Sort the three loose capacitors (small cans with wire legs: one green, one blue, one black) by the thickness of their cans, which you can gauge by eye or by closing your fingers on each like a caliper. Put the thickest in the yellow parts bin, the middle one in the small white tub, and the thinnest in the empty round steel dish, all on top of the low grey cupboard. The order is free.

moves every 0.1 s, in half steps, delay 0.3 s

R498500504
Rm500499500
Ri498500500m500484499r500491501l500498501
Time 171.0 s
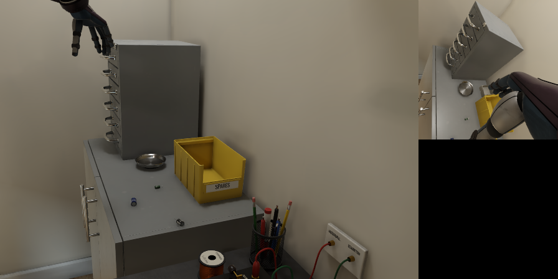C518 R425521485500600500537500593081t513490603i518589604m503590605r489590602l476588586e402488399

Ri496500500m500463488r500464495l502480506
Ri496500500m501453468r502446473l505455497
Ri497500500m502465463r502457456l506449473
Rl503468461
Rm501496489l502490471
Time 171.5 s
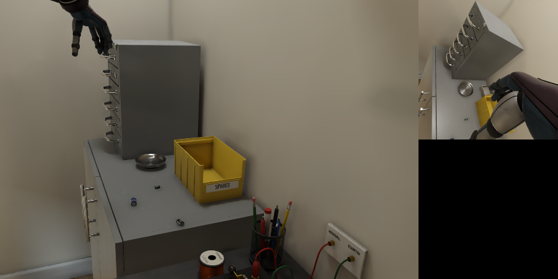C518 R425521485500600500537500593068t513490603i514589604m504552592r490553596l478565591e402488399

Rm500499494l500500486
Rr500500496
R498502501m500500497r500500498l500500498
R498512501r500500498l500500499e500514500
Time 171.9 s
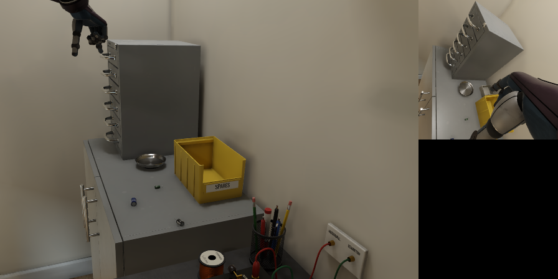C518 R425521485500600500537500593061t513489603i513589604m505536565r491533559l482533553e402488399

R499526503r500500499e500528500
R498538504e500540500
R499546503e500544500
R499552503r500501499e499544498
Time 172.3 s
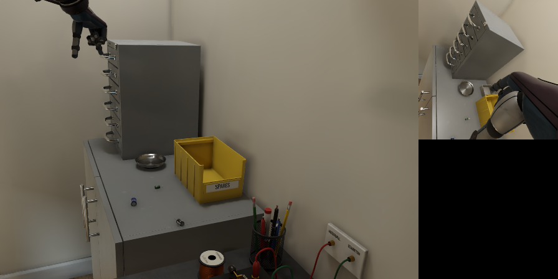C518 R425526485500600500537500593061t513489603i513589604m505537563r491533557l482533551e402491399

R497548502e500544500
R497542502e500542500
R498538504e500540500
R499542503e500542500
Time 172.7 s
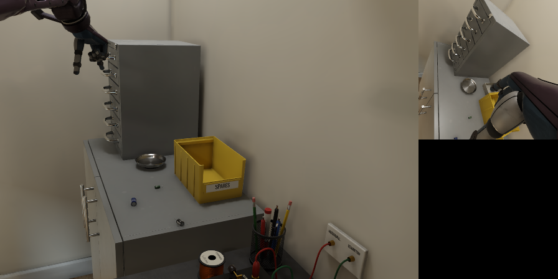C518 R425535485500600500537500593061t513489603i513589604m505537563r491534556l482532550e402501399

R499540503e500542500
R499540503e500542500
R497538502e500542500
R497542502e500544500
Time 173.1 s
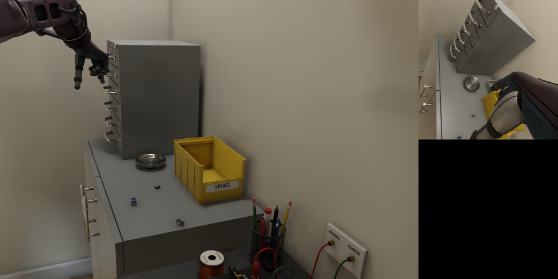C518 R425544485500600500537500593061t513489603i513589604m505537563r491534555l482532550e402509399

R498542504e500544500
R499542503e500544500
R499542503e500544500
R499538503e500544500
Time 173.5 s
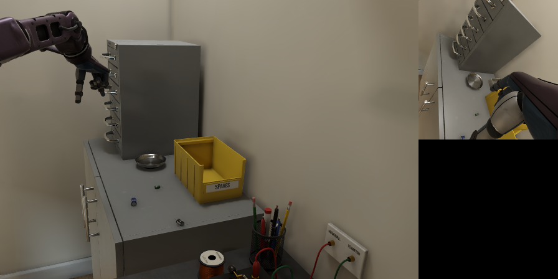C518 R425553485500600500537500593061t513489603i513589604m505536563r491534555l482532550e402518399

R498528501e501542502
R497516502e501526502
hold
hold
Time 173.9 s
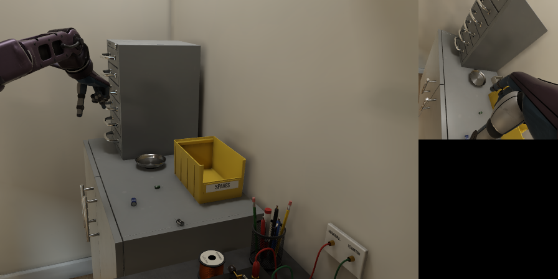C518 R425561485500600500537500593061t513489603i513589604m505537563r491534555l482532550e402528399

hold
hold
R519512514500494500500t500505501i500495501
R539526524500488500500t500510499i500489497
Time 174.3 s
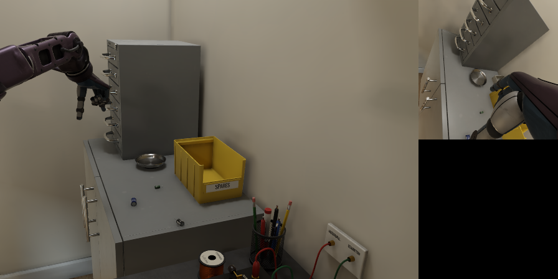C518 R425561485500600500537500593061t513489603i513589604m505536563r491534555l482532550e402528399

R556542536500482500500t500511495i500486491
R565548542499476498500t500513489i500487487
R571556543499470498500t500511488i500490490
R571562543500466500500t501512491i501490495
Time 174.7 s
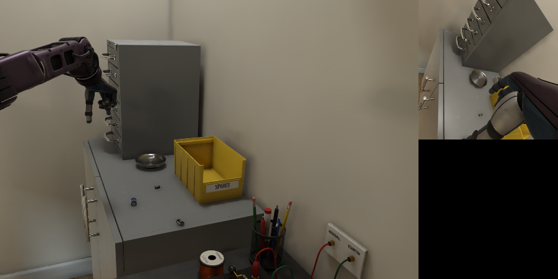C518 R434568490499600500527500596042t513501601i513574599m505536563r491534555l482532550e408531403

R569566545502464499500t501511496i501490499
R565566542501462497500t501510499i501490500
R563570539501462497500t501509500i501495500
R559576537501464497500t500504499i500498499
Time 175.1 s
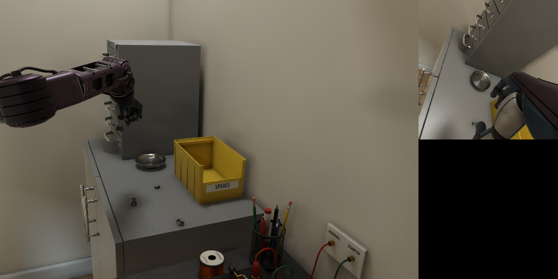C518 R449581499499600500502500600021t514515591i514561592m505536563r491534555l482532550e421539415

R551580533501466497500t500506497i502491496m500500498r500500498l501501498
R546582529501466497500t500499500i500498500m500501500r501500500l501500500
R535580522499472498500t500501500m500500501r500500501
R523574516499478498500t501506498i501495498m500500499r500500499l500500499
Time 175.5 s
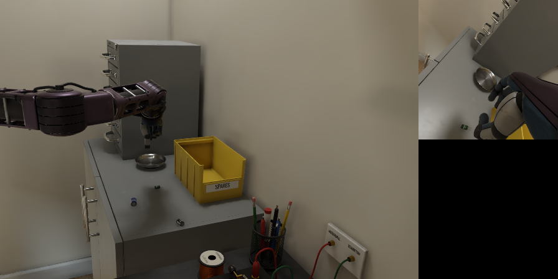C518 R462598506499600500475500597009t514523589i515553590m505537561r491534555l482533549e430548430

R511562509502484499500t500501501i499501501m500499500r499500500l500501500
R505548504502488499500t500499501i499502501l500500501
R501528502m500500501r500500501l500500501
hold
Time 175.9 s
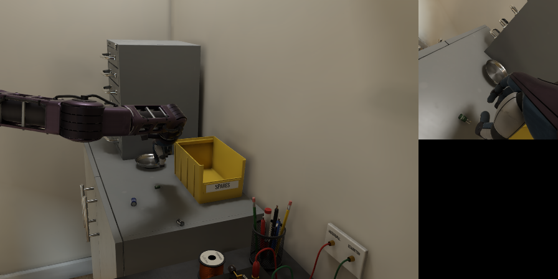C518 R467613509499600500461500592007t515525590i515553591m505536562r491534555l482533549e433555441

hold
hold
hold
hold
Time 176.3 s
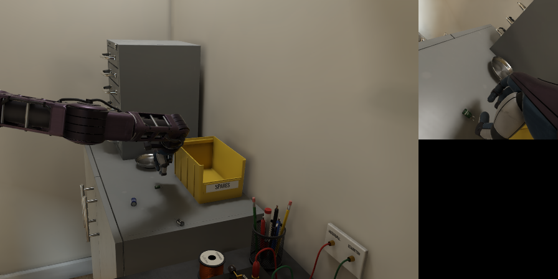C518 R467615509500600500459500591010t514523591i514556592m505536562r492534556l482533550e434556443

R496496501
hold
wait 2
R497502499
R497506499
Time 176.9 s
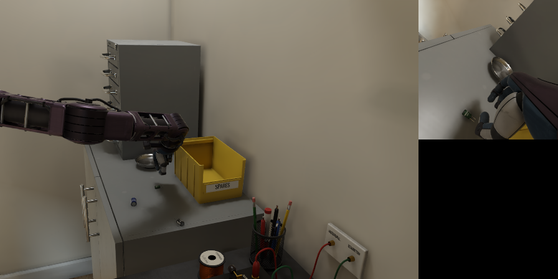C518 R467615509500600500459500591010t514523591i514556592m505536562r492534556l482533550e434556443

R496510498
R496510498
R496510498
R496510498
R494510499
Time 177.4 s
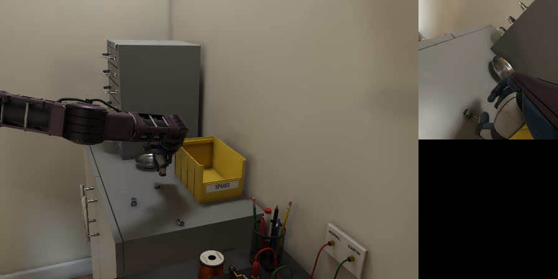C518 R466617509500600500459500591010t514523591i514556592m505536562r492534556l482533550e434556443

R493510497
R495510496
R496510498
R496510498
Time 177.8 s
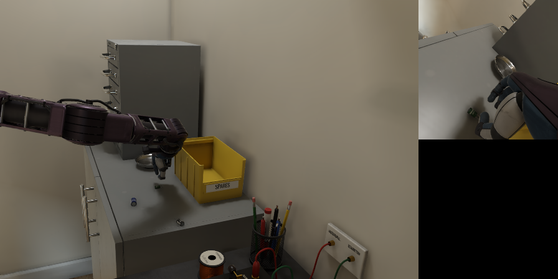C518 R466619508500600500459500591010t514523591i514556592m505536562r492534556l482533550e434557442

R497510499
R497510499
R497510499
R498510501
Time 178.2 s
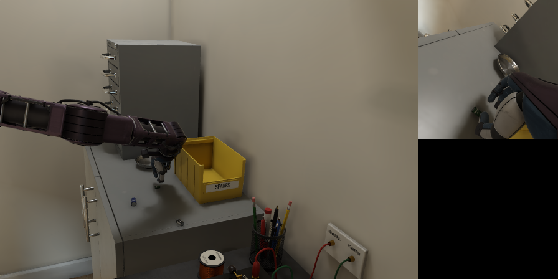C518 R465621507500600500459500591010t514523591i514556592m505536562r492534556l482533550e434557442

R498510501
R498510501
R497510499
R497512499
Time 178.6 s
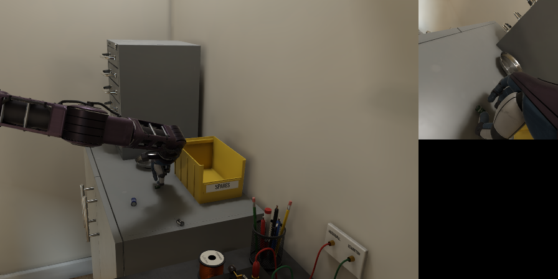C518 R465624507500600500459500591010t514523591i514556592m505536562r492534556l482533550e434558443

R498512501
R498510501
R498510501
R497510499
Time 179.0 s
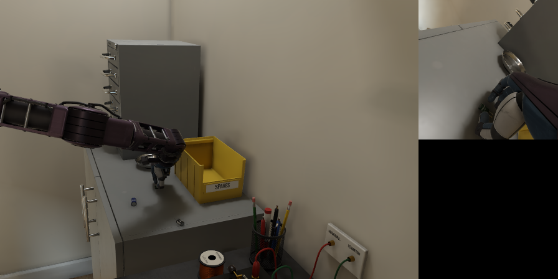C518 R465626507500600500459500591010t514523591i514556592m505536562r492534556l482533550e434559444

R497510499
R498498501
R498498501
hold
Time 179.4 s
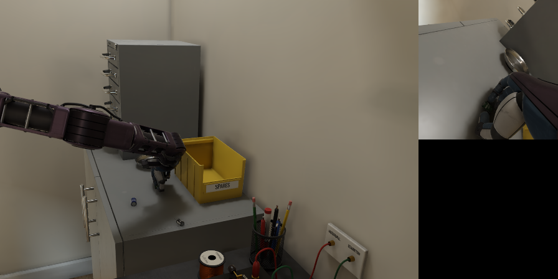C518 R465629507500600500459500591010t514523590i514556591m505536562r492534556l482533550e434560444

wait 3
Rt500501500i500499500
Rt500505500i500495500
hold
Ri500495500
Ri500495500
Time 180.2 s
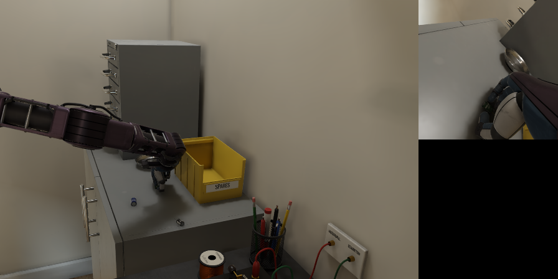C518 R465628508500600500459500591010t514523591i514555591m505536562r492534556l482533550e434560445

Rt500501500i500495500
Rt500496500i500495500
Rt500499500i500499500
Rt500502499i500499499m500500499r500500499l500500499
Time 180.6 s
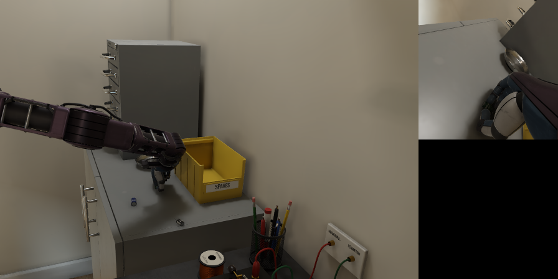C518 R465628508500600500459500591002t514528591i515549592m505536562r492534556l482533550e434560445

R497502499i500499499m500500498r500500498l500500498
Rm500500497
R497502499r500500498l501500498
Rm500500498r500500498
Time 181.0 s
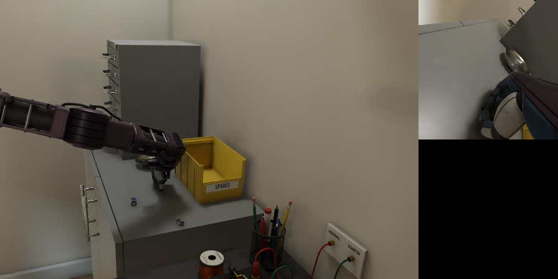C518 R465629507500600500459500591002t514527590i516547591m505536561r492534555l482533549e434560444

R498502501
hold
hold
R498486501
R494470502500504500500t501501500
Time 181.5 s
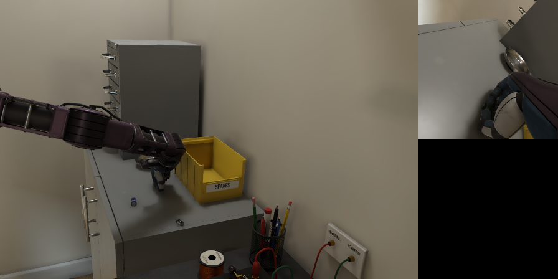C518 R465629507500600500459500591001t514528590i516547591m505536559r492534552l482533547e434560445

R479458515500512500500
R462454529499520498500
R455458548499528498500i500499500m500500501
R457466561500534500500r500500501
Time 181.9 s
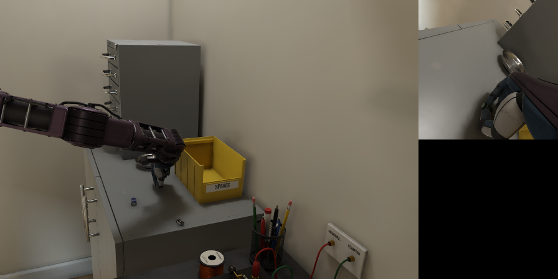C518 R463622510500600500465500594002t515528590i516547591m505536559r492534552l482533547e433557442

R463474569501538502500l500500501
R467482571501538502500t500501500
R474486571500538500500
R480490574500538500500
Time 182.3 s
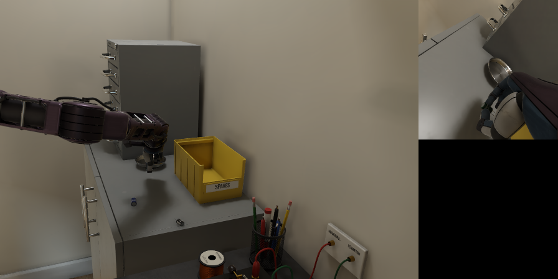C518 R455616521500600499486501599002t515528590i515547592m505536559r492534553l482533548e433555440

R485492578502538499500m500500501
R492496581502538499500
R500504578500534500500
R508512572500530500500
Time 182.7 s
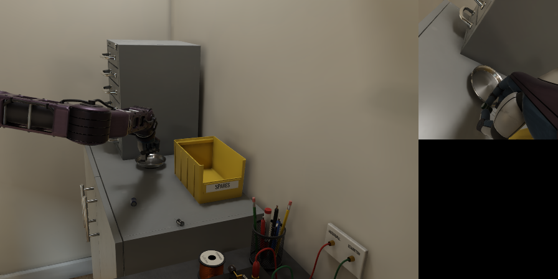C518 R451614539500600500516500599002t515527591i515547592m505536560r492534553l482533548e435559450

R512522553500522500500
R513528533502514499500
R507520514502508499500
hold
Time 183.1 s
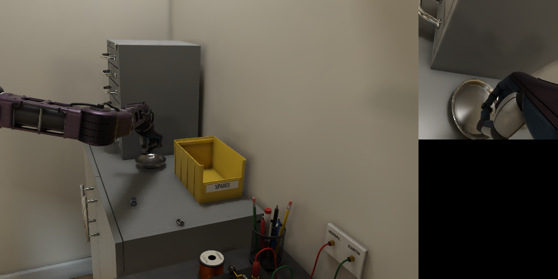C518 R452617551499600500534501594002t515527591i515547592m505536560r492534553l482533548e434564464

R499500498499500498500
hold
hold
R495506496e502494499
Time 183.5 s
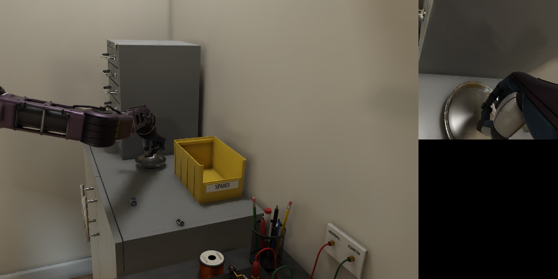C518 R454619553500600500537500593002t515527591i515547592m505536560r492534553l482533548e434566466

R492514496
R495516496
R496516498
R497512499
R498510501
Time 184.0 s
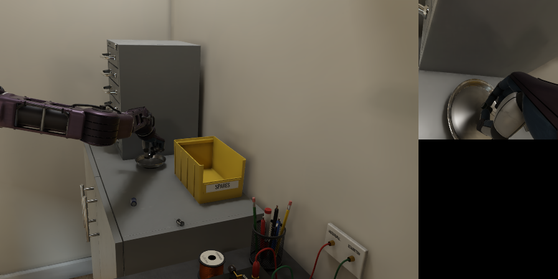C518 R453622553500600500537500593002t515527591i515547592m505536560r492534553l482533548e434565466

R498508501
R497504499
hold
hold
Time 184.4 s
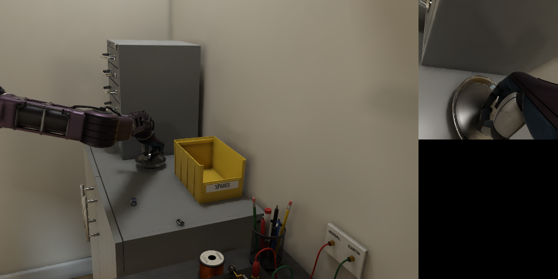C518 R453624553500600500537500593002t515527591i515547592m505536560r492534553l482533548e434566466

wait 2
Rt499500500i500499500
Rt500498500i500502500
Rt500495500i499505500
Rt500495500i499505500
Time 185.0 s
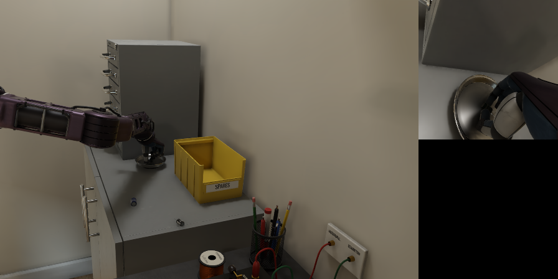C518 R453625553500600500537500593002t515527591i515547592m505536560r492534553l482533548e434567466

Rt500498500i499506500r500500501
Rm500500501l500500501
Rt500501500m500500502r500500502
Rl500500501
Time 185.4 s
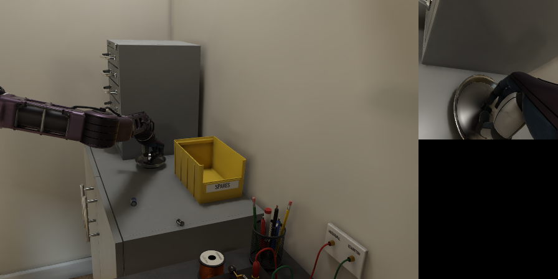C518 R453625553500600500537500593009t514523591i515553592m505536560r492534553l482533548e434567466

Rl500500501
R499488498
R499472498
R497456499
R497444499
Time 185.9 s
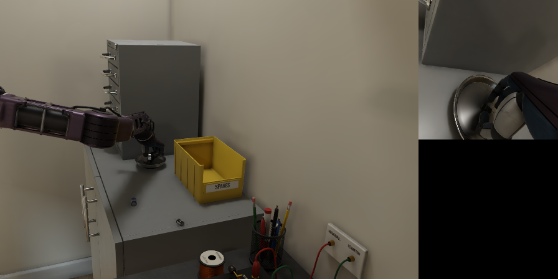C518 R453624553500600500537500593009t514524591i514555592m505536562r492534555l482533550e434566466

R497452499
R497476499
hold
hold
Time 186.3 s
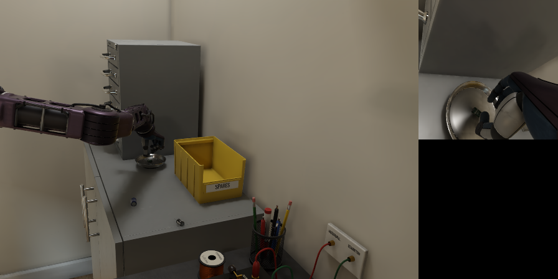C518 R453614552500600500537500593009t514524591i514555592m505536562r492534555l482533550e434563465

hold
Rt500498503i499503504
Rt500489511i498514512
Rt499477513i498526512
Rt501470509i500526507
Rt500478502i501519500
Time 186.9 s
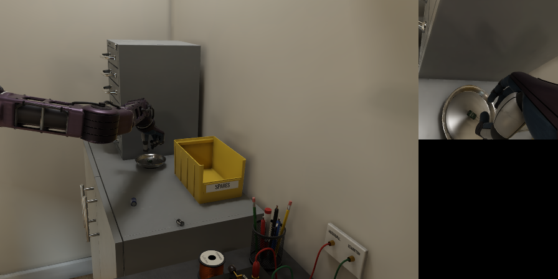C518 R453613552500600500537500593015t514521595i513560598m505536562r492534555l482533550e434563465

Rt499488499
Rt498495499
hold
hold
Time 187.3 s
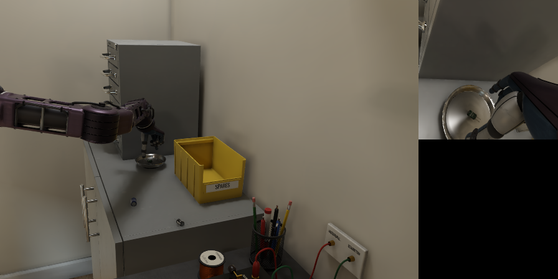C518 R453614552500600500537500593056t515493604i513588604m505536562r492534555l482533550e434563465

hold
R498486479500506500500t500509501i500490501
R498476458500514500500t500512501i500488501
R498476433500522500500t500514501i500488500
R497484417500528500500t500512500i500490499
R497488410500532500500t500512500i500489500
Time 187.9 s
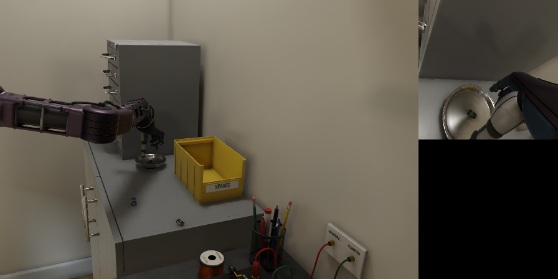C518 R453612550500600500540500592052t513494604i513581606m505536562r492534555l482533550e435561460

R496492409500534500500t500512500i500487500
R496496413501536502500t500511500i500489500
R496500416499536503500t500509500i500495500
R497500417498536501500t500502499i500495499
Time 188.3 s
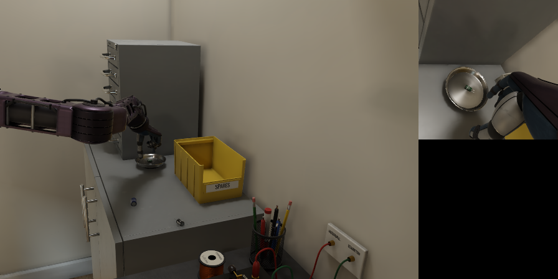C518 R453608530501600500561499579026t513512605i513565605m505536562r492534555l482533550e434556444

R497500417498536501500t501516495i502480494m500500498r500500498l501500499
R497504417498536501500t500505499i500495499m499500500r499500500l501500500
R498506416498536501500t501518495i502485495m500500498r500500498l500500499
R497508415500536500500t499493502i498511503m500500501r500500501l500500501e473476450
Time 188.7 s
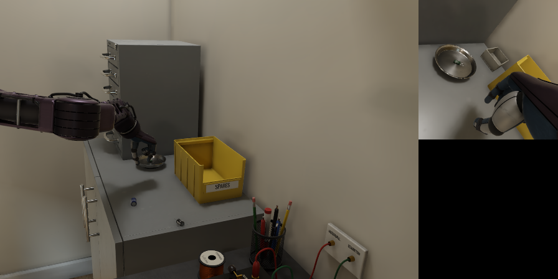C518 R452608514500600501578500563015t513519604i513557605m505536562r492534555l482533550e430549431

R498510412500536500500i499511503e471478450
R498512419498530501500
R496516427498524501500
R496520445498518501500
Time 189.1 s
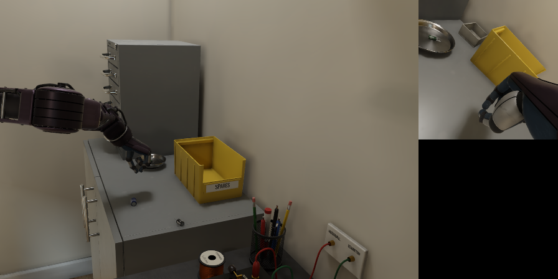C518 R452610495500600501592500540002t513528602i513550604m505536561r492534555l482533550e425543420

R498522462499514498500
R500516478
hold
R498500501
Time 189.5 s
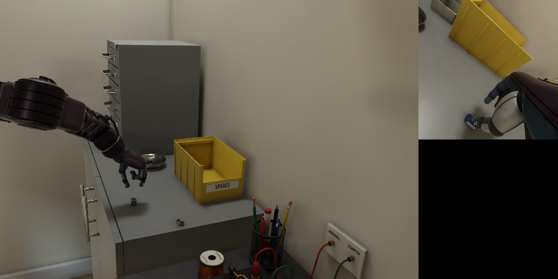C518 R452614481500600501597500524015t512520604i513558606m505536562r492534555l482533550e420539414

hold
hold
hold
R499500503
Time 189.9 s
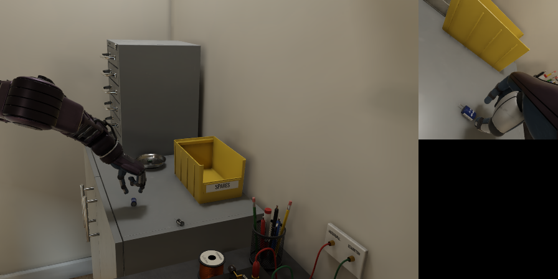C518 R452615479500600500598500522015t512520604i513558606m505536562r492534555l482533550e420539414

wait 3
R497512507
R497524509
R500528510498500501500
R498526508
R496522505
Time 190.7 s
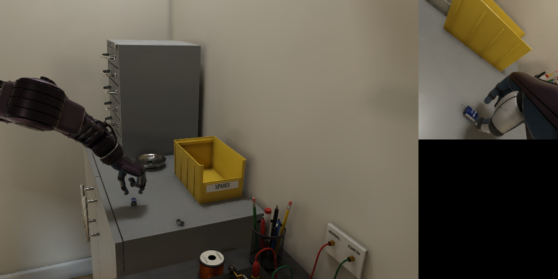C518 R452618480500600500598500522015t512520604i513558606m505536562r492534555l482533550e422540416

R497518502
R498516501
R500512500
R499508503
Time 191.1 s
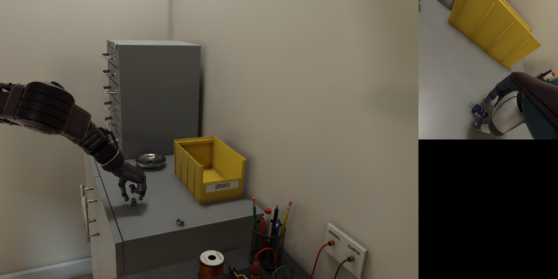C518 R451623481500600500598501522015t512520604i513558606m505536562r492534555l482533550e424542418

R499504503
R498502501
hold
hold
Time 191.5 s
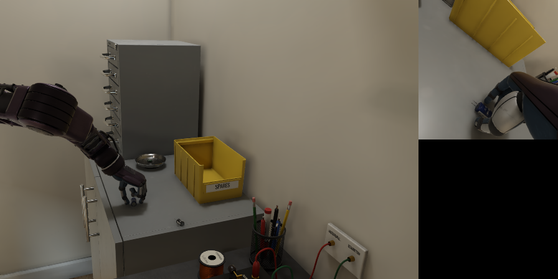C518 R452625481500600500598500522015t512520604i513558605m505536562r492534555l482533550e424543419

Rt501504500i500495500
hold
Rt500504500i500494500
Rt500504500i500493499
Ri501493499
Rt500503500i501493499
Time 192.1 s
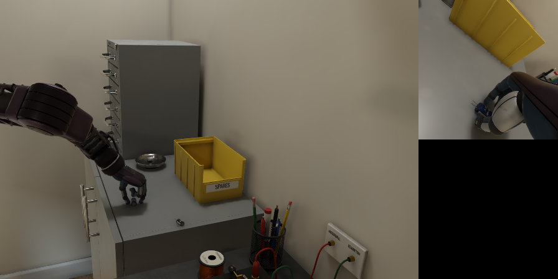C518 R452625481500600500598500522011t513523604i513557606m505536562r492534555l482533550e424543419

Rt500503500i501495500
Rt500501500i500498500
Ri500498499m500500499r500500499l500500499
hold
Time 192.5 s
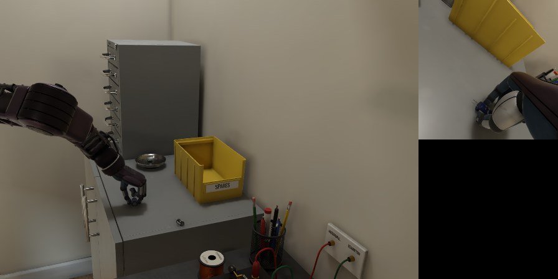C518 R452625481500600500598500522005t513526604i513551606m505536562r492534555l482533550e424543419

R498500501t500503499i500496499m500500498r500500498l500500498
hold
hold
R498484501
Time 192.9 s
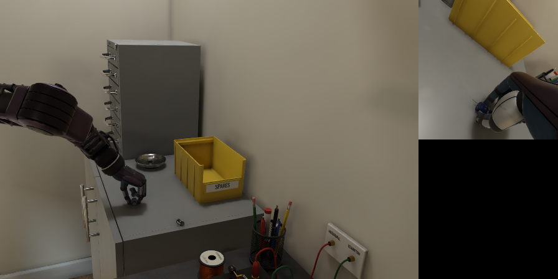C518 R452625481500600500598500522005t513526604i513551605m505537561r492534554l482533549e424543419

R499466503
R505446507
R513432513499496503500
R530422523499494506500
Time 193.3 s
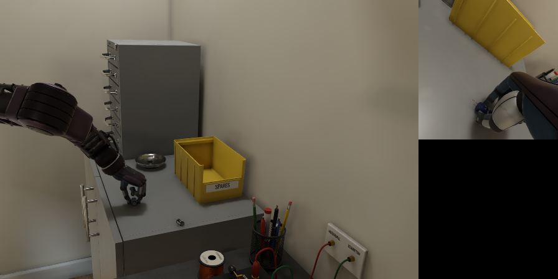C518 R452622481500600500598500522005t513526604i513551606m505536560r492534553l482533548e423542418

R545418534497494507500
R558422545497492507500
R566428550497492507500
R572434552497492507500
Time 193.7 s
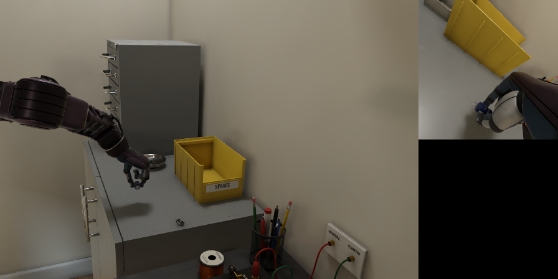C518 R458605486496600499597504525005t513526604i513550606m505536560r492534553l482533548e422539417

R576442557497492507500
R580450559499492506500
R581456561498492504500
R577466559498492504500e531534605
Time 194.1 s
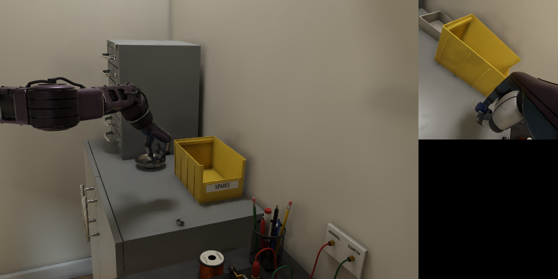C518 R473591496491599497595510530005t513526604i513550606m505536560r492534553l482533548e429545428

R574476556498494504500
R569486552497494502500
R564496548498496501500
R549512537499498498500
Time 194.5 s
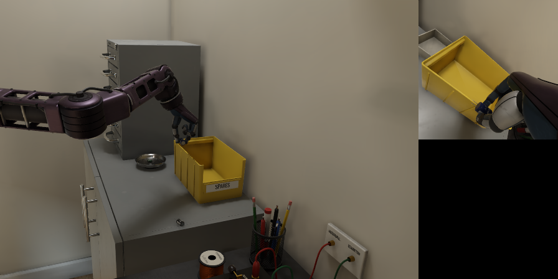C518 R488584507486599495592515535005t513526604i513551606m505536560r492534553l482533548e435552450

R530528523496498498500
R517524510
hold
R501498497501500497500
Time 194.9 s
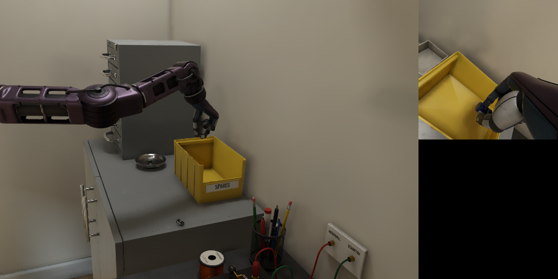C518 R501586517482598494590519539005t513526604i513551606m505536560r492534553l482533548e435551470

hold
hold
hold
hold
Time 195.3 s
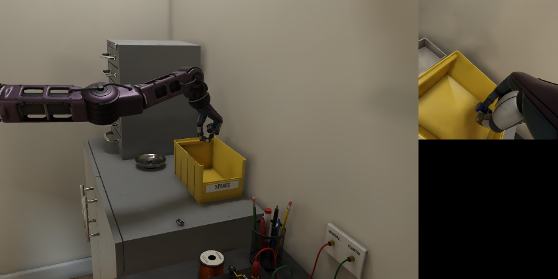C518 R502587517483598493590518539005t513526604i513551606m505536560r492534553l482533548e435552471

Re500488493
R495498496
hold
Re501486497
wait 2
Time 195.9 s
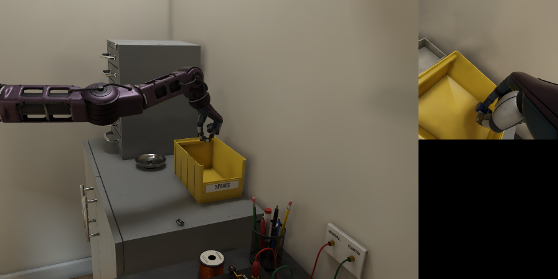C518 R502587517484598493591518539005t513526604i513551606m505536560r492534553l482533548e435552470

R498530501
R498562501
R498580501
R497584499
R497578499
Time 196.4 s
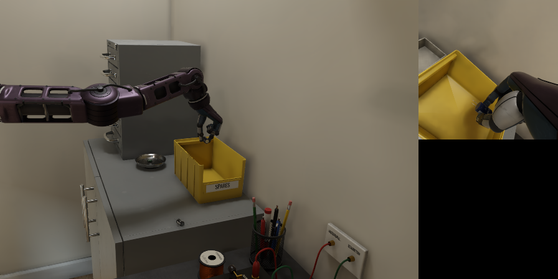C518 R502592517484598493591518539005t513526604i513551606m505536560r492534553l482533548e435555470

R497570499
R496560501
R497552499
R497540499
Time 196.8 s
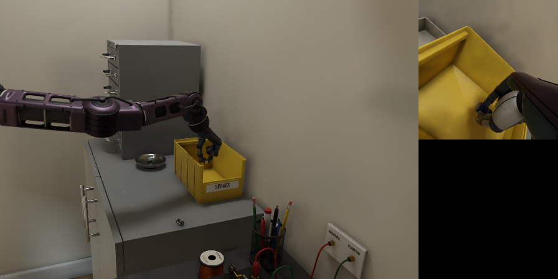C518 R502611517484598493590518539005t513526604i513551606m505536560r492534553l482533548e434562471

R497530499
R497520499
R497512499
R497506499
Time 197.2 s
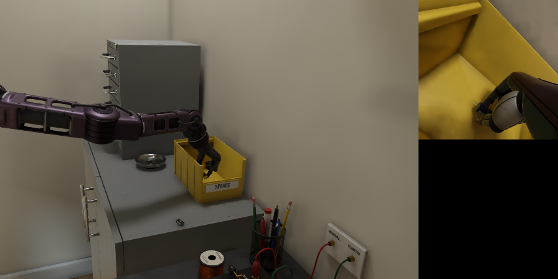C518 R502621517484598493590518539005t513526604i513551606m505536560r492534553l482533548e433566473

R496504501
hold
hold
hold
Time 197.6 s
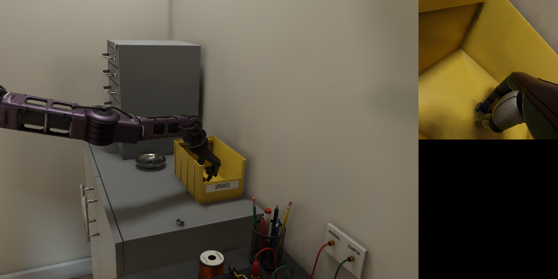C518 R502623517484598493591518539005t513526604i513551606m505536560r492534553l482533548e432567474

R496496498t500501500i500498500
R496494498t501500500i500499500
Rt500498500i500502500
Rt500496500i500504500
R497498499t500495500i500505500
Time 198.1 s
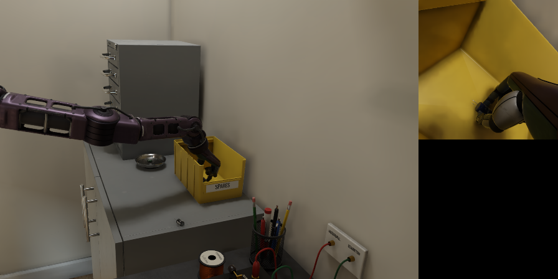C518 R502623517484598493590518539005t513526604i513551606m505536560r492534553l482533548e432567473

Rt500498500i500506500m500500501r500500501
Ri500504499l500500501
R497494499i500502499m500500502r500500502
R497472499l500500501
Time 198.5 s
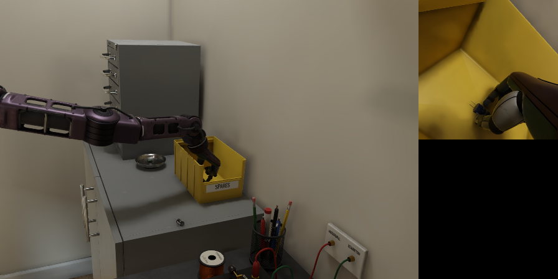C518 R502623517484598493591518539012t513521604i513556606m505536560r492534553l482533548e432567473

R497446499l501500501
R496422498
R496408498
R495398496
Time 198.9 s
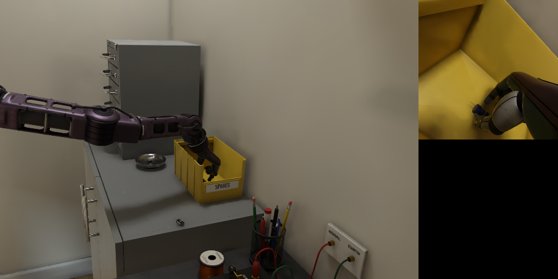C518 R502619517484598493591517539013t513522604i513557605m505536562r492534555l482533549e433564472

R493396490499498498500
R487410460501496497500e508462441
R482430428502492496500e505472402
R476454405505490497500
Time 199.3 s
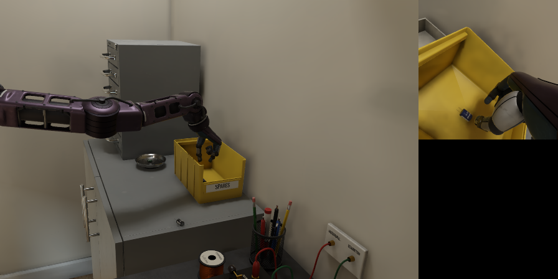C518 R502597516485599493591517539013t513522604i513558605m505536562r492534555l482533550e435557468

R473472397504488495500
R472486396504488495500
R472496396504486495500
R474510394504486495500
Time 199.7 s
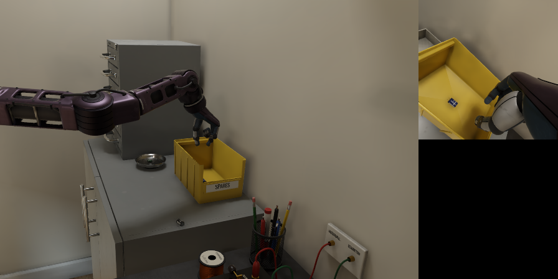C518 R498586501488599495589513544013t513522604i513558605m505536562r492534555l482533550e434551444

R475522396504486495500e451462407
R477536402505486497500
R477548407505486497500
R480562421504488495500
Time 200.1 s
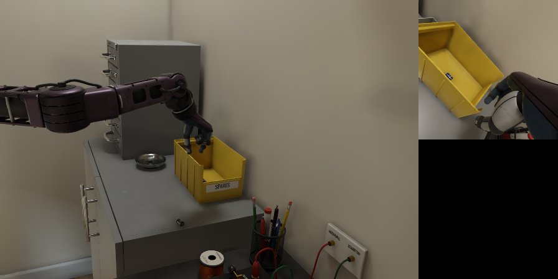C518 R493587476494600496584507554013t513522604i513558605m505536562r492534555l482533550e425541421

R483574436504490495500
R488574457502492496500
R492570474502494496500
R495560489501494497500
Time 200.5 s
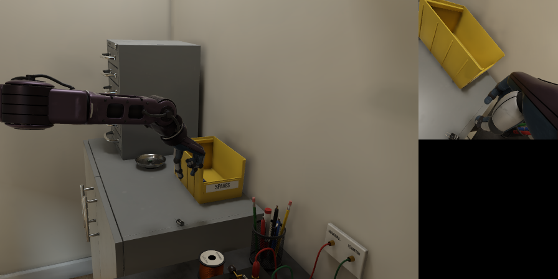C518 R489600459498600499578502562013t513522604i513558605m505536562r492534555l482533550e417540410

R498548497
R500528500500498500500
R498508501
hold
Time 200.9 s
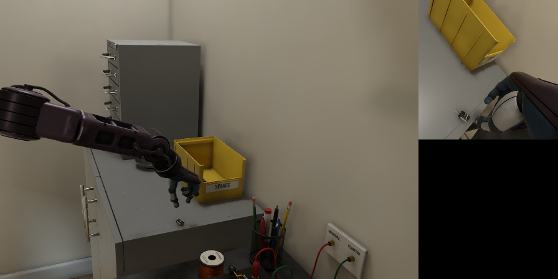C518 R488614455500600500576500565013t513522604i513558605m505536562r492534555l482533550e417544409

hold
hold
hold
R498500504
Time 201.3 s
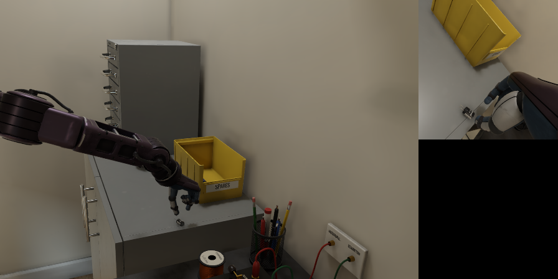C518 R488615455500600500576500565013t513522604i513558605m505536562r492534555l482533550e417545409

R499500506
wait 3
R496512505
R494524509
R494526509
R495524506
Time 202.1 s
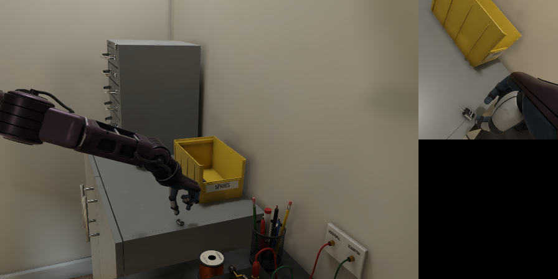C518 R488615455500600500576500565013t513522604i513558605m505536562r492534555l482533550e418545410

R496522505
R498518504
R498514504
R497510502
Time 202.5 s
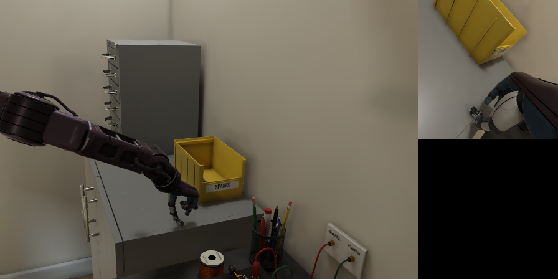C518 R487621456500600500576500565013t513522604i513558605m505536562r492534555l482533550e419546411

R498508501
R498504501
hold
R497502502
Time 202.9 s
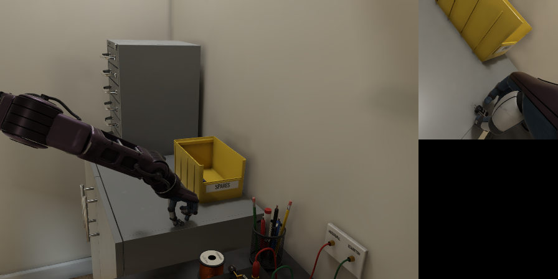C518 R487625456500600500576500566013t513522604i513558605m505536562r492534555l482533550e420547412

Rt500499500
Rt500506499i500496499
Rt501513497i501488497m500500498r500500498l500500498
Rt501514496m500500497
R499500503t501508498i501494499r500500497
Rt500496501i500504501m500500497l501500498
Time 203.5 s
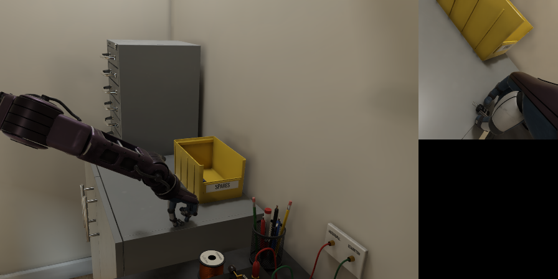C518 R487625456500600500576500565010t513523604i513555604m505536562r492534555l482533550e420547412

Ri499504501r500500498l500500498
R497502502r500501499l500501499
Rt500499501m500500501
R498502501r500501501l500500501
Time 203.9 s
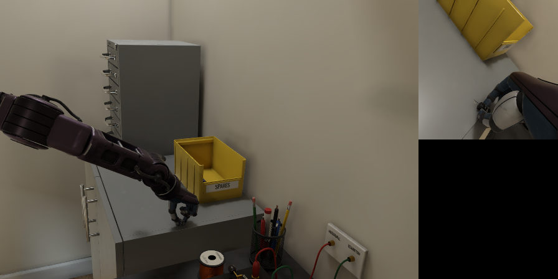C518 R487625456500600500576500565003t513528603i514552604m506537558r492534552l482533547e420548412

Rr500500501
Rm500500501
hold
hold
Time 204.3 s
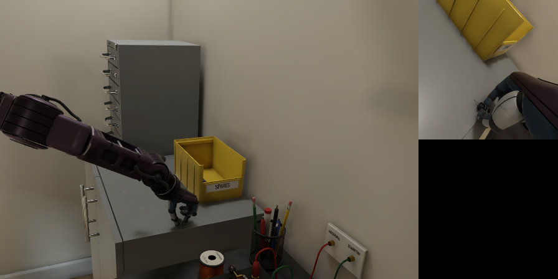C518 R487625456500600500576500565005t513528604i513554604m506536559r492534553l482533547e420548412

Rt500502499i501496499
R498500504t500503499m500500498r500500498l500500499
Ri501496499l500501498
Rm500500497r500500498
R498500501i500498500r500501498
Rm500501498l500500499
hold
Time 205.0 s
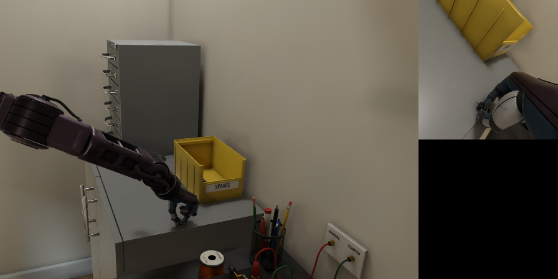C518 R487625457500600500576500566002t513529603i514552604m506536557r492534551l482534545e420547413

R498490501i500499500
R497476502t500501500m500500501
R496458505501500497500t499500500i499500500r500500501l501500501
R497440509501502497500m500499502r500500502
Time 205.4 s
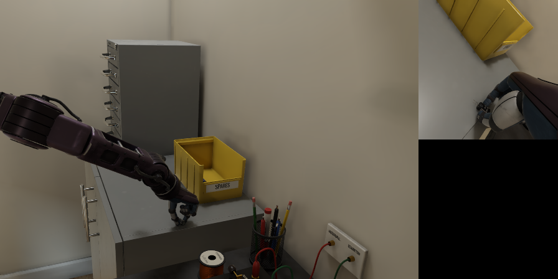C518 R487624456500600500576500566003t513529603i514552604m506537555r492535549l482534545e420547412

R499424520502504496500m500500502l501500502
R501412533504504495500t500499500i500501500m500500502r500499502
R501412550504504495500m500500502
R504416565504504492500l500499501
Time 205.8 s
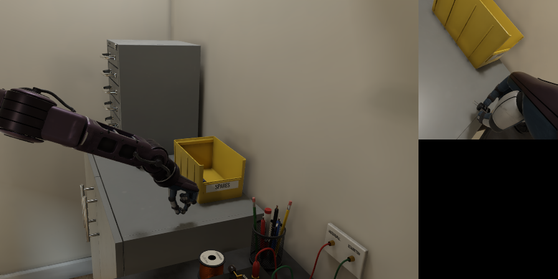C518 R487612458502600501577498564003t512529603i513552604m506537557r492535551l482534546e418542410

R504426577504506492500r500500501
R506436586504506492500t500502501i500498501m499500504r500500503l500499503
R505452574505504494500
R501478540t500502501i500497501
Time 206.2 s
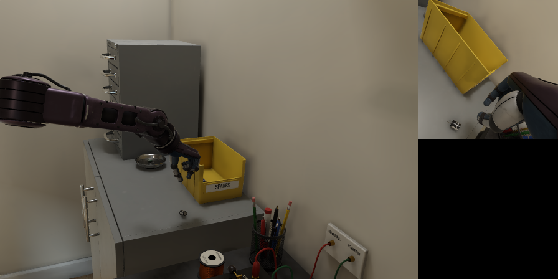C518 R488595471507600504578492562004t513528603i513553605m506536559r492534552l482533547e418537412

Rt500504500i500495500
Rt500505500i501494500
R498498501t500505500i501493500
R492500506t500491500i500505500
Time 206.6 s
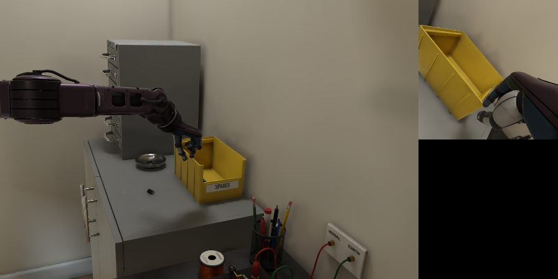C518 R489589481510599506579489560000t513530605i513550606m505536562r492534555l482533550e421537416

R479506515498498501500t500488500i499511499
R463514523497496502500i499511499
R448522533498492504500
R437530539496488505500
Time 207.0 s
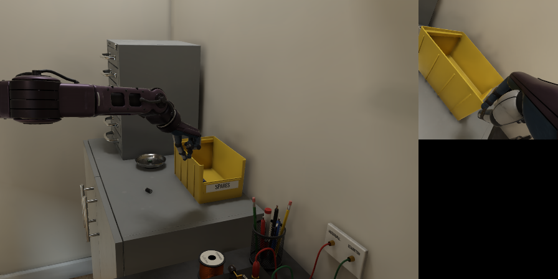C518 R487589483509599506579489561007t513525605i513553605m505537563r492534555l482533550e421537415

R430538543496486505500
R432546542495486506500
R438552540495486506500
R446556535496488505500
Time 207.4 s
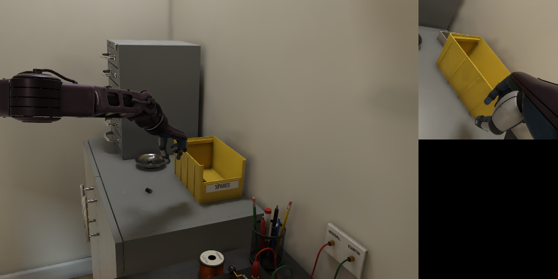C518 R475595489506600504574493566012t513522605i513557605m505537563r492534555l482533550e421537416

R460554527496490505500
R470554520498492504500
R484548511498494504500
R489538505499494503500
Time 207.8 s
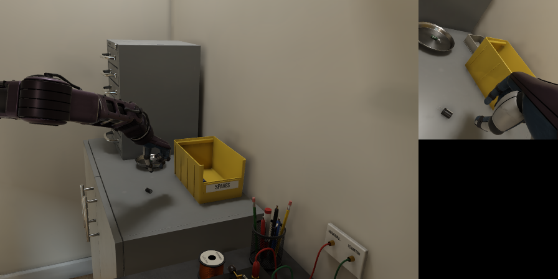C518 R464607496502600501568498573013t513522605i513557605m505537563r492534555l482533550e424540420

R496520501
hold
hold
hold
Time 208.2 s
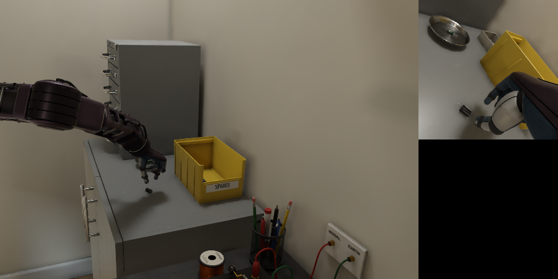C518 R462615498500600500565500576013t513522605i513557605m505537563r492534555l482533550e426542423

hold
R495510506
R489522512
R487528513
R489526512
R493522507
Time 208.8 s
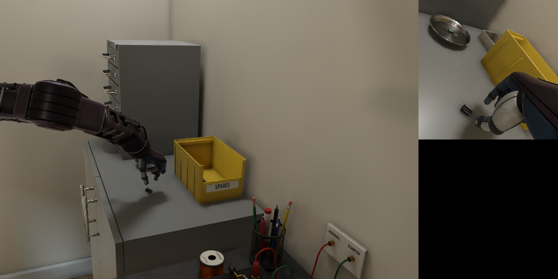C518 R461617498500600500565500576013t513522605i513557605m505537563r492534555l482533550e427543424

R497520502
R498516501
R498512501
R498508501
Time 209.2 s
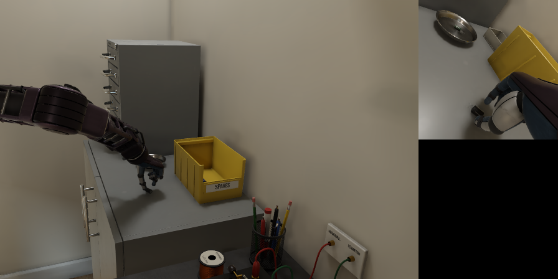C518 R459622500500600500565500576013t513522605i513557605m505537563r492534555l482533550e428545426

R498506501
hold
hold
Rt500506500i500496500
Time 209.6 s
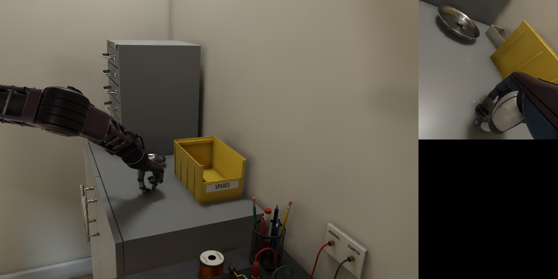C518 R459625500500600500565500576013t513522605i513557605m505537563r492534555l482533550e428546427

hold
Ri500496500
Rt500506500i500496500
Ri500496500
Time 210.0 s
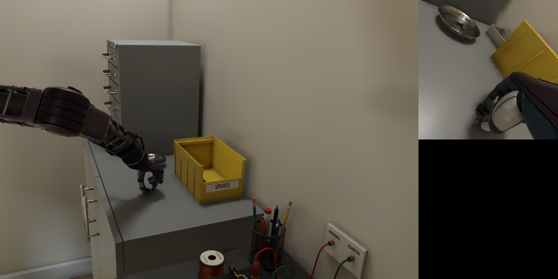C518 R459625500500600500565500576008t513524605i513554605m505537562r492534555l482533550e428546427

Rt500506499i500496500
Rt500507499i500495500
Rt500504499i500498500
Ri500498499m500500499r500500499l500500499
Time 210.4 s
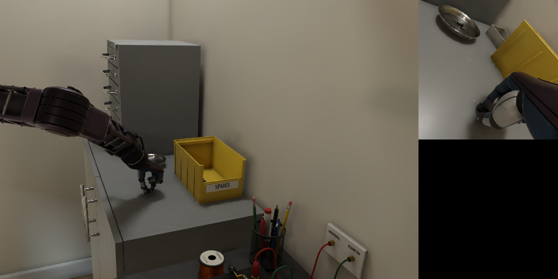C518 R459625500500600500565500576003t512528605i513551605m505537562r492534555l482533550e428546427

Rm500500498
hold
Rr500500499
hold
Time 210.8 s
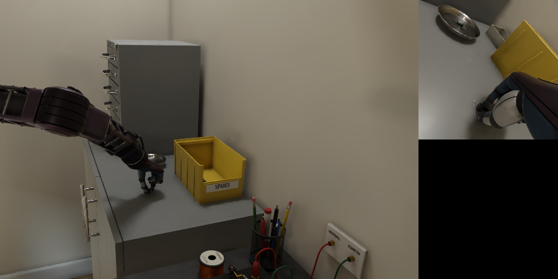C518 R459625500500600500565500576002t512529605i513550605m505537561r492534554l482533549e428546427

R498498501
R498486501
R499468503499502498500l500500499
R502448506501504497500
R503432512504504495500
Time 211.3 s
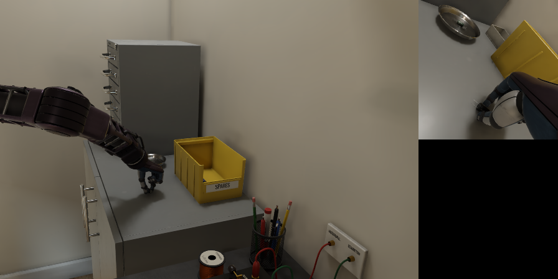C518 R459623500500600500566500575002t512529605i513551605m505537561r492534554l482533549e428546426

R511420524507506493500
R519412538506508491500
R526416552508510490500
R534424564508512487500
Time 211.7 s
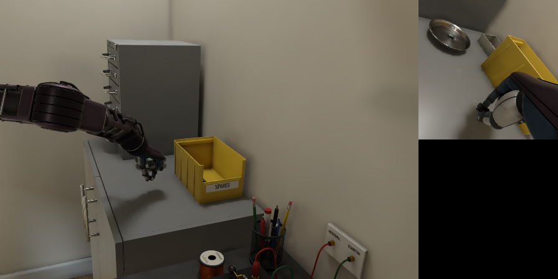C518 R461610503504600503568496573002t512529605i513551605m505537561r492534554l482533548e427543424

R540434572508512487500
R541444578510512486500
R543454584510512486500
R547462586511514485500
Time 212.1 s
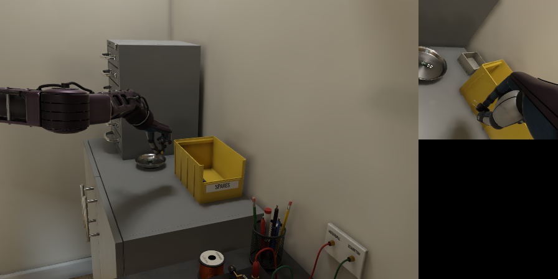C518 R470592518513599508573485566002t512529605i513551605m505537561r492534553l482533548e430547431

R549472590511514485500
R551482591511514485500
R549496593511514485500e503524600
R549508593510512483500e495524603
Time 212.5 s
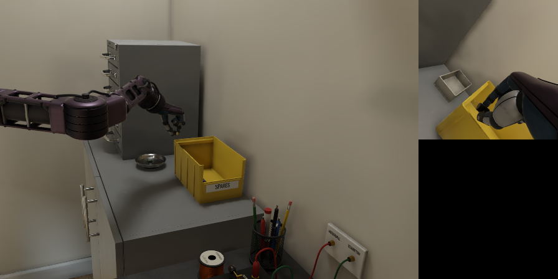C518 R479585534522597513577474558002t512529605i513551605m505537561r492534553l482533548e435555449

R548522588510512483500e487528601
R546540585510512486500
R540556572510512486500
R531570559509510484500
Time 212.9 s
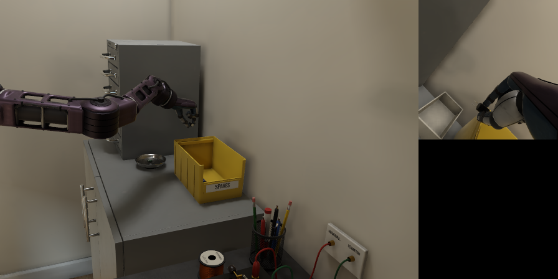C518 R491587554533593518579463549002t512529605i513551605m505537561r492534553l482533548e434561471

R520576540507508488500
R511572524506506491500
R505562511504506492500
R501550504503504493500
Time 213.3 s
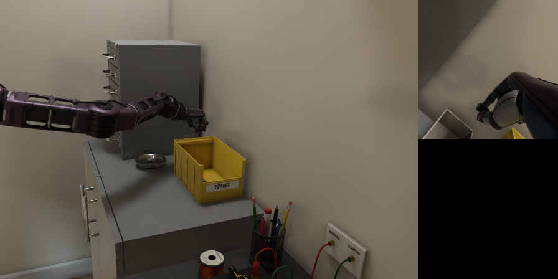C518 R498600567541589520579454540002t512529605i513550605m505537561r492534553l482533548e427568490

R497530499
R496510498501500497500
hold
hold
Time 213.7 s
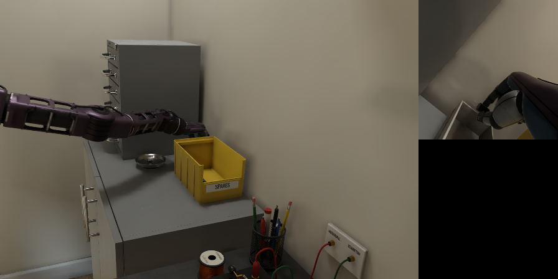C518 R499611568545587521579451537002t512529605i513550605m505537561r492534553l482533548e422572496

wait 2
R498496497
hold
R498496497
hold
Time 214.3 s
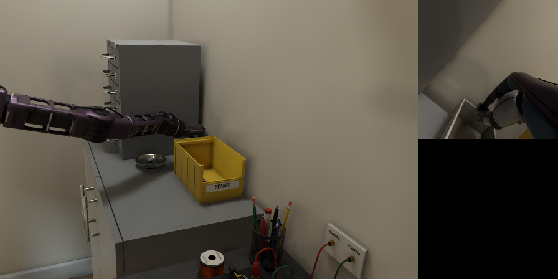C518 R499611568545587521578450537002t512529605i513550605m505537561r492534553l482533548e422573496

hold
hold
R497502499
R497508499
R497510499
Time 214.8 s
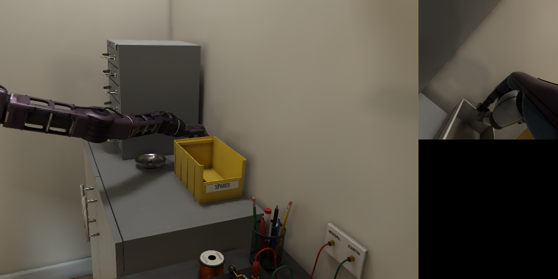C518 R499611568545587521578450537002t512529605i513550605m505537561r492534553l482533548e423573495

R496510498
R496508498
R497508499
R497508499
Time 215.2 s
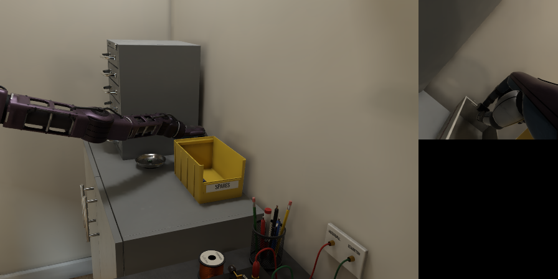C518 R499613568545587521578450537002t512529605i513550605m505537561r492534553l482533548e422573497

R497510499502500499500
R497510499
R497510499
R497508499500500500500
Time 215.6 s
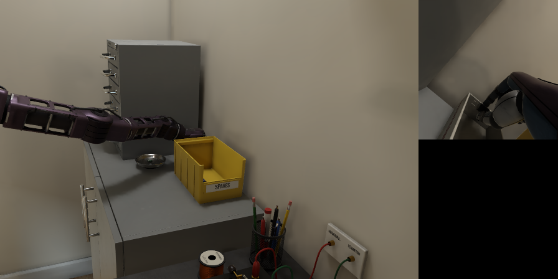C518 R499616568546586521578450537002t512529605i513550605m505537561r492534553l482533548e420574498

R496508498
R496508498
R498508497
R497508499
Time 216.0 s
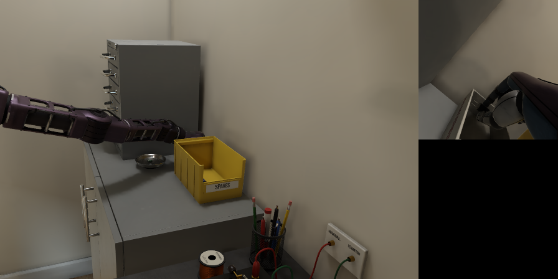C518 R499618569545587521578450537002t512529605i513550605m505537561r492534553l482533548e419575500

R498510501
R497510499
R493506497e480496528
R497502495e487496516
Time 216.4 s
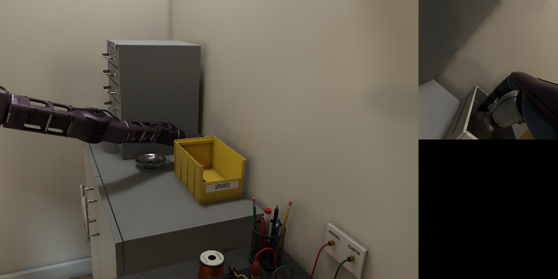C518 R499621569545587521578450537002t512529605i513550605m505537561r492534553l482533548e416575504

hold
hold
hold
Rt500502500i500499500
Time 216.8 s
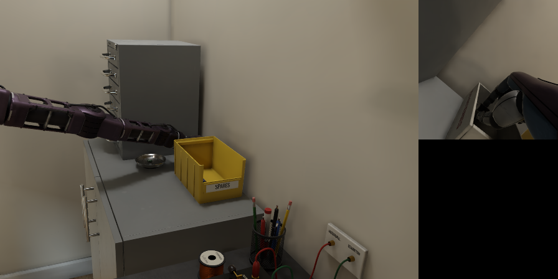C518 R499622568545587521578450537002t512529605i513550605m505537561r492534553l482533548e413574508

Rt500501500
Rt500499500i500501500e508504487
Rt500496500i500503500
Ri500504500
Rt500496500
Ri499501500m500500501r500500501l500500501
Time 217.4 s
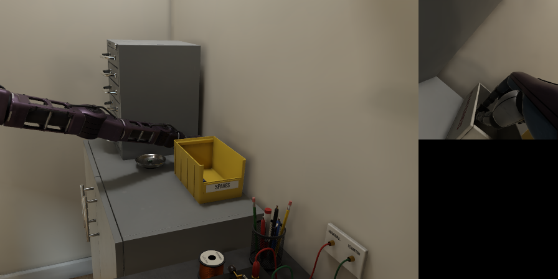C518 R499622568545587521578450537004t512527605i513552606m505537561r492534553l482533548e414574507

hold
Rt501499500
hold
R497494499e514504481
R497476499t500499500e534504455
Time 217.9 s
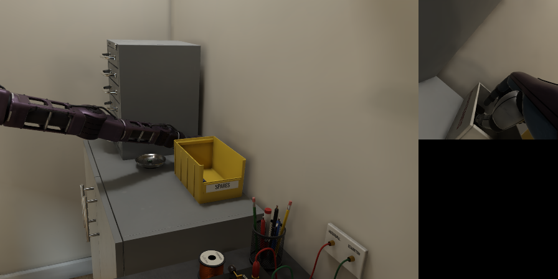C518 R499622568545587521578450537008t512524605i513554606m505537562r492534554l482533549e414574507

R498454497
R495428493t500500499r500500501l500500501
R485416489m500500501
R468410478t500501500
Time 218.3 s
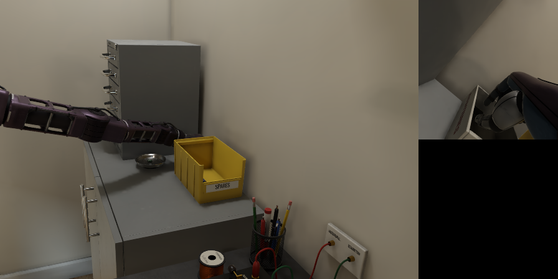C518 R499616568546586521578450537009t513524605i513554606m505537562r492534554l482533549e420575499

R452414465
R442424455e536472415
R440442454
R443458459
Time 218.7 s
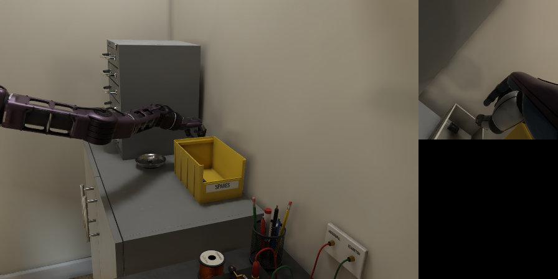C518 R494599564546586521578449536008t513524605i513554606m505537562r492534555l482533550e429570483

R453470467
R472484480
hold
hold
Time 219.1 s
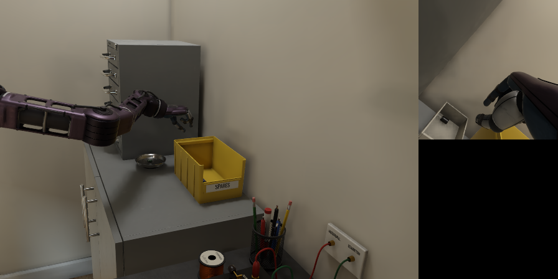C518 R482590555546586521578449536008t513525605i513554606m505537562r492534555l482533550e433566469

hold
hold
hold
hold
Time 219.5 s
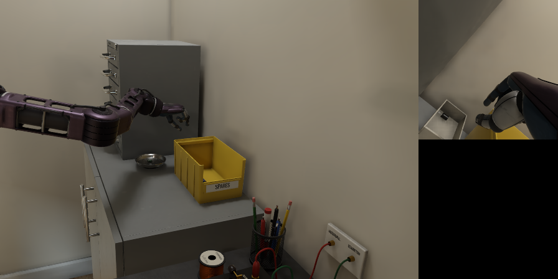C518 R481589554545586521578450537008t513525605i513554606m505537562r492534555l482533550e433566469

hold
hold
hold
hold
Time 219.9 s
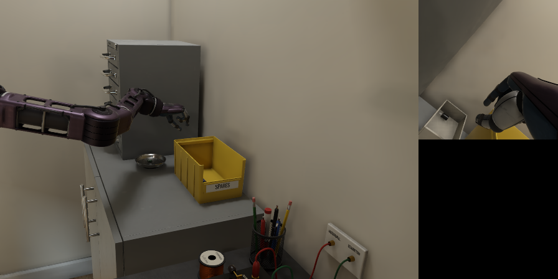C518 R481589554545587521578450537008t513525605i513554606m505537562r492534555l482533550e433566469

hold
hold
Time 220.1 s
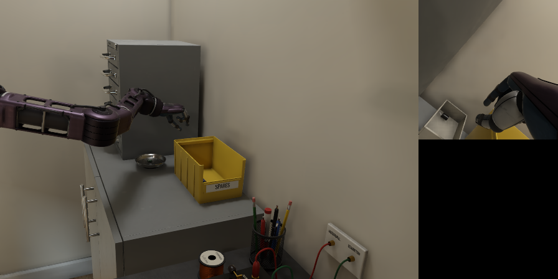C518 R481589554545587521578450537008t513525605i513554606m505537562r492534555l482533550e433566469

hold
hold
hold
hold
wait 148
done
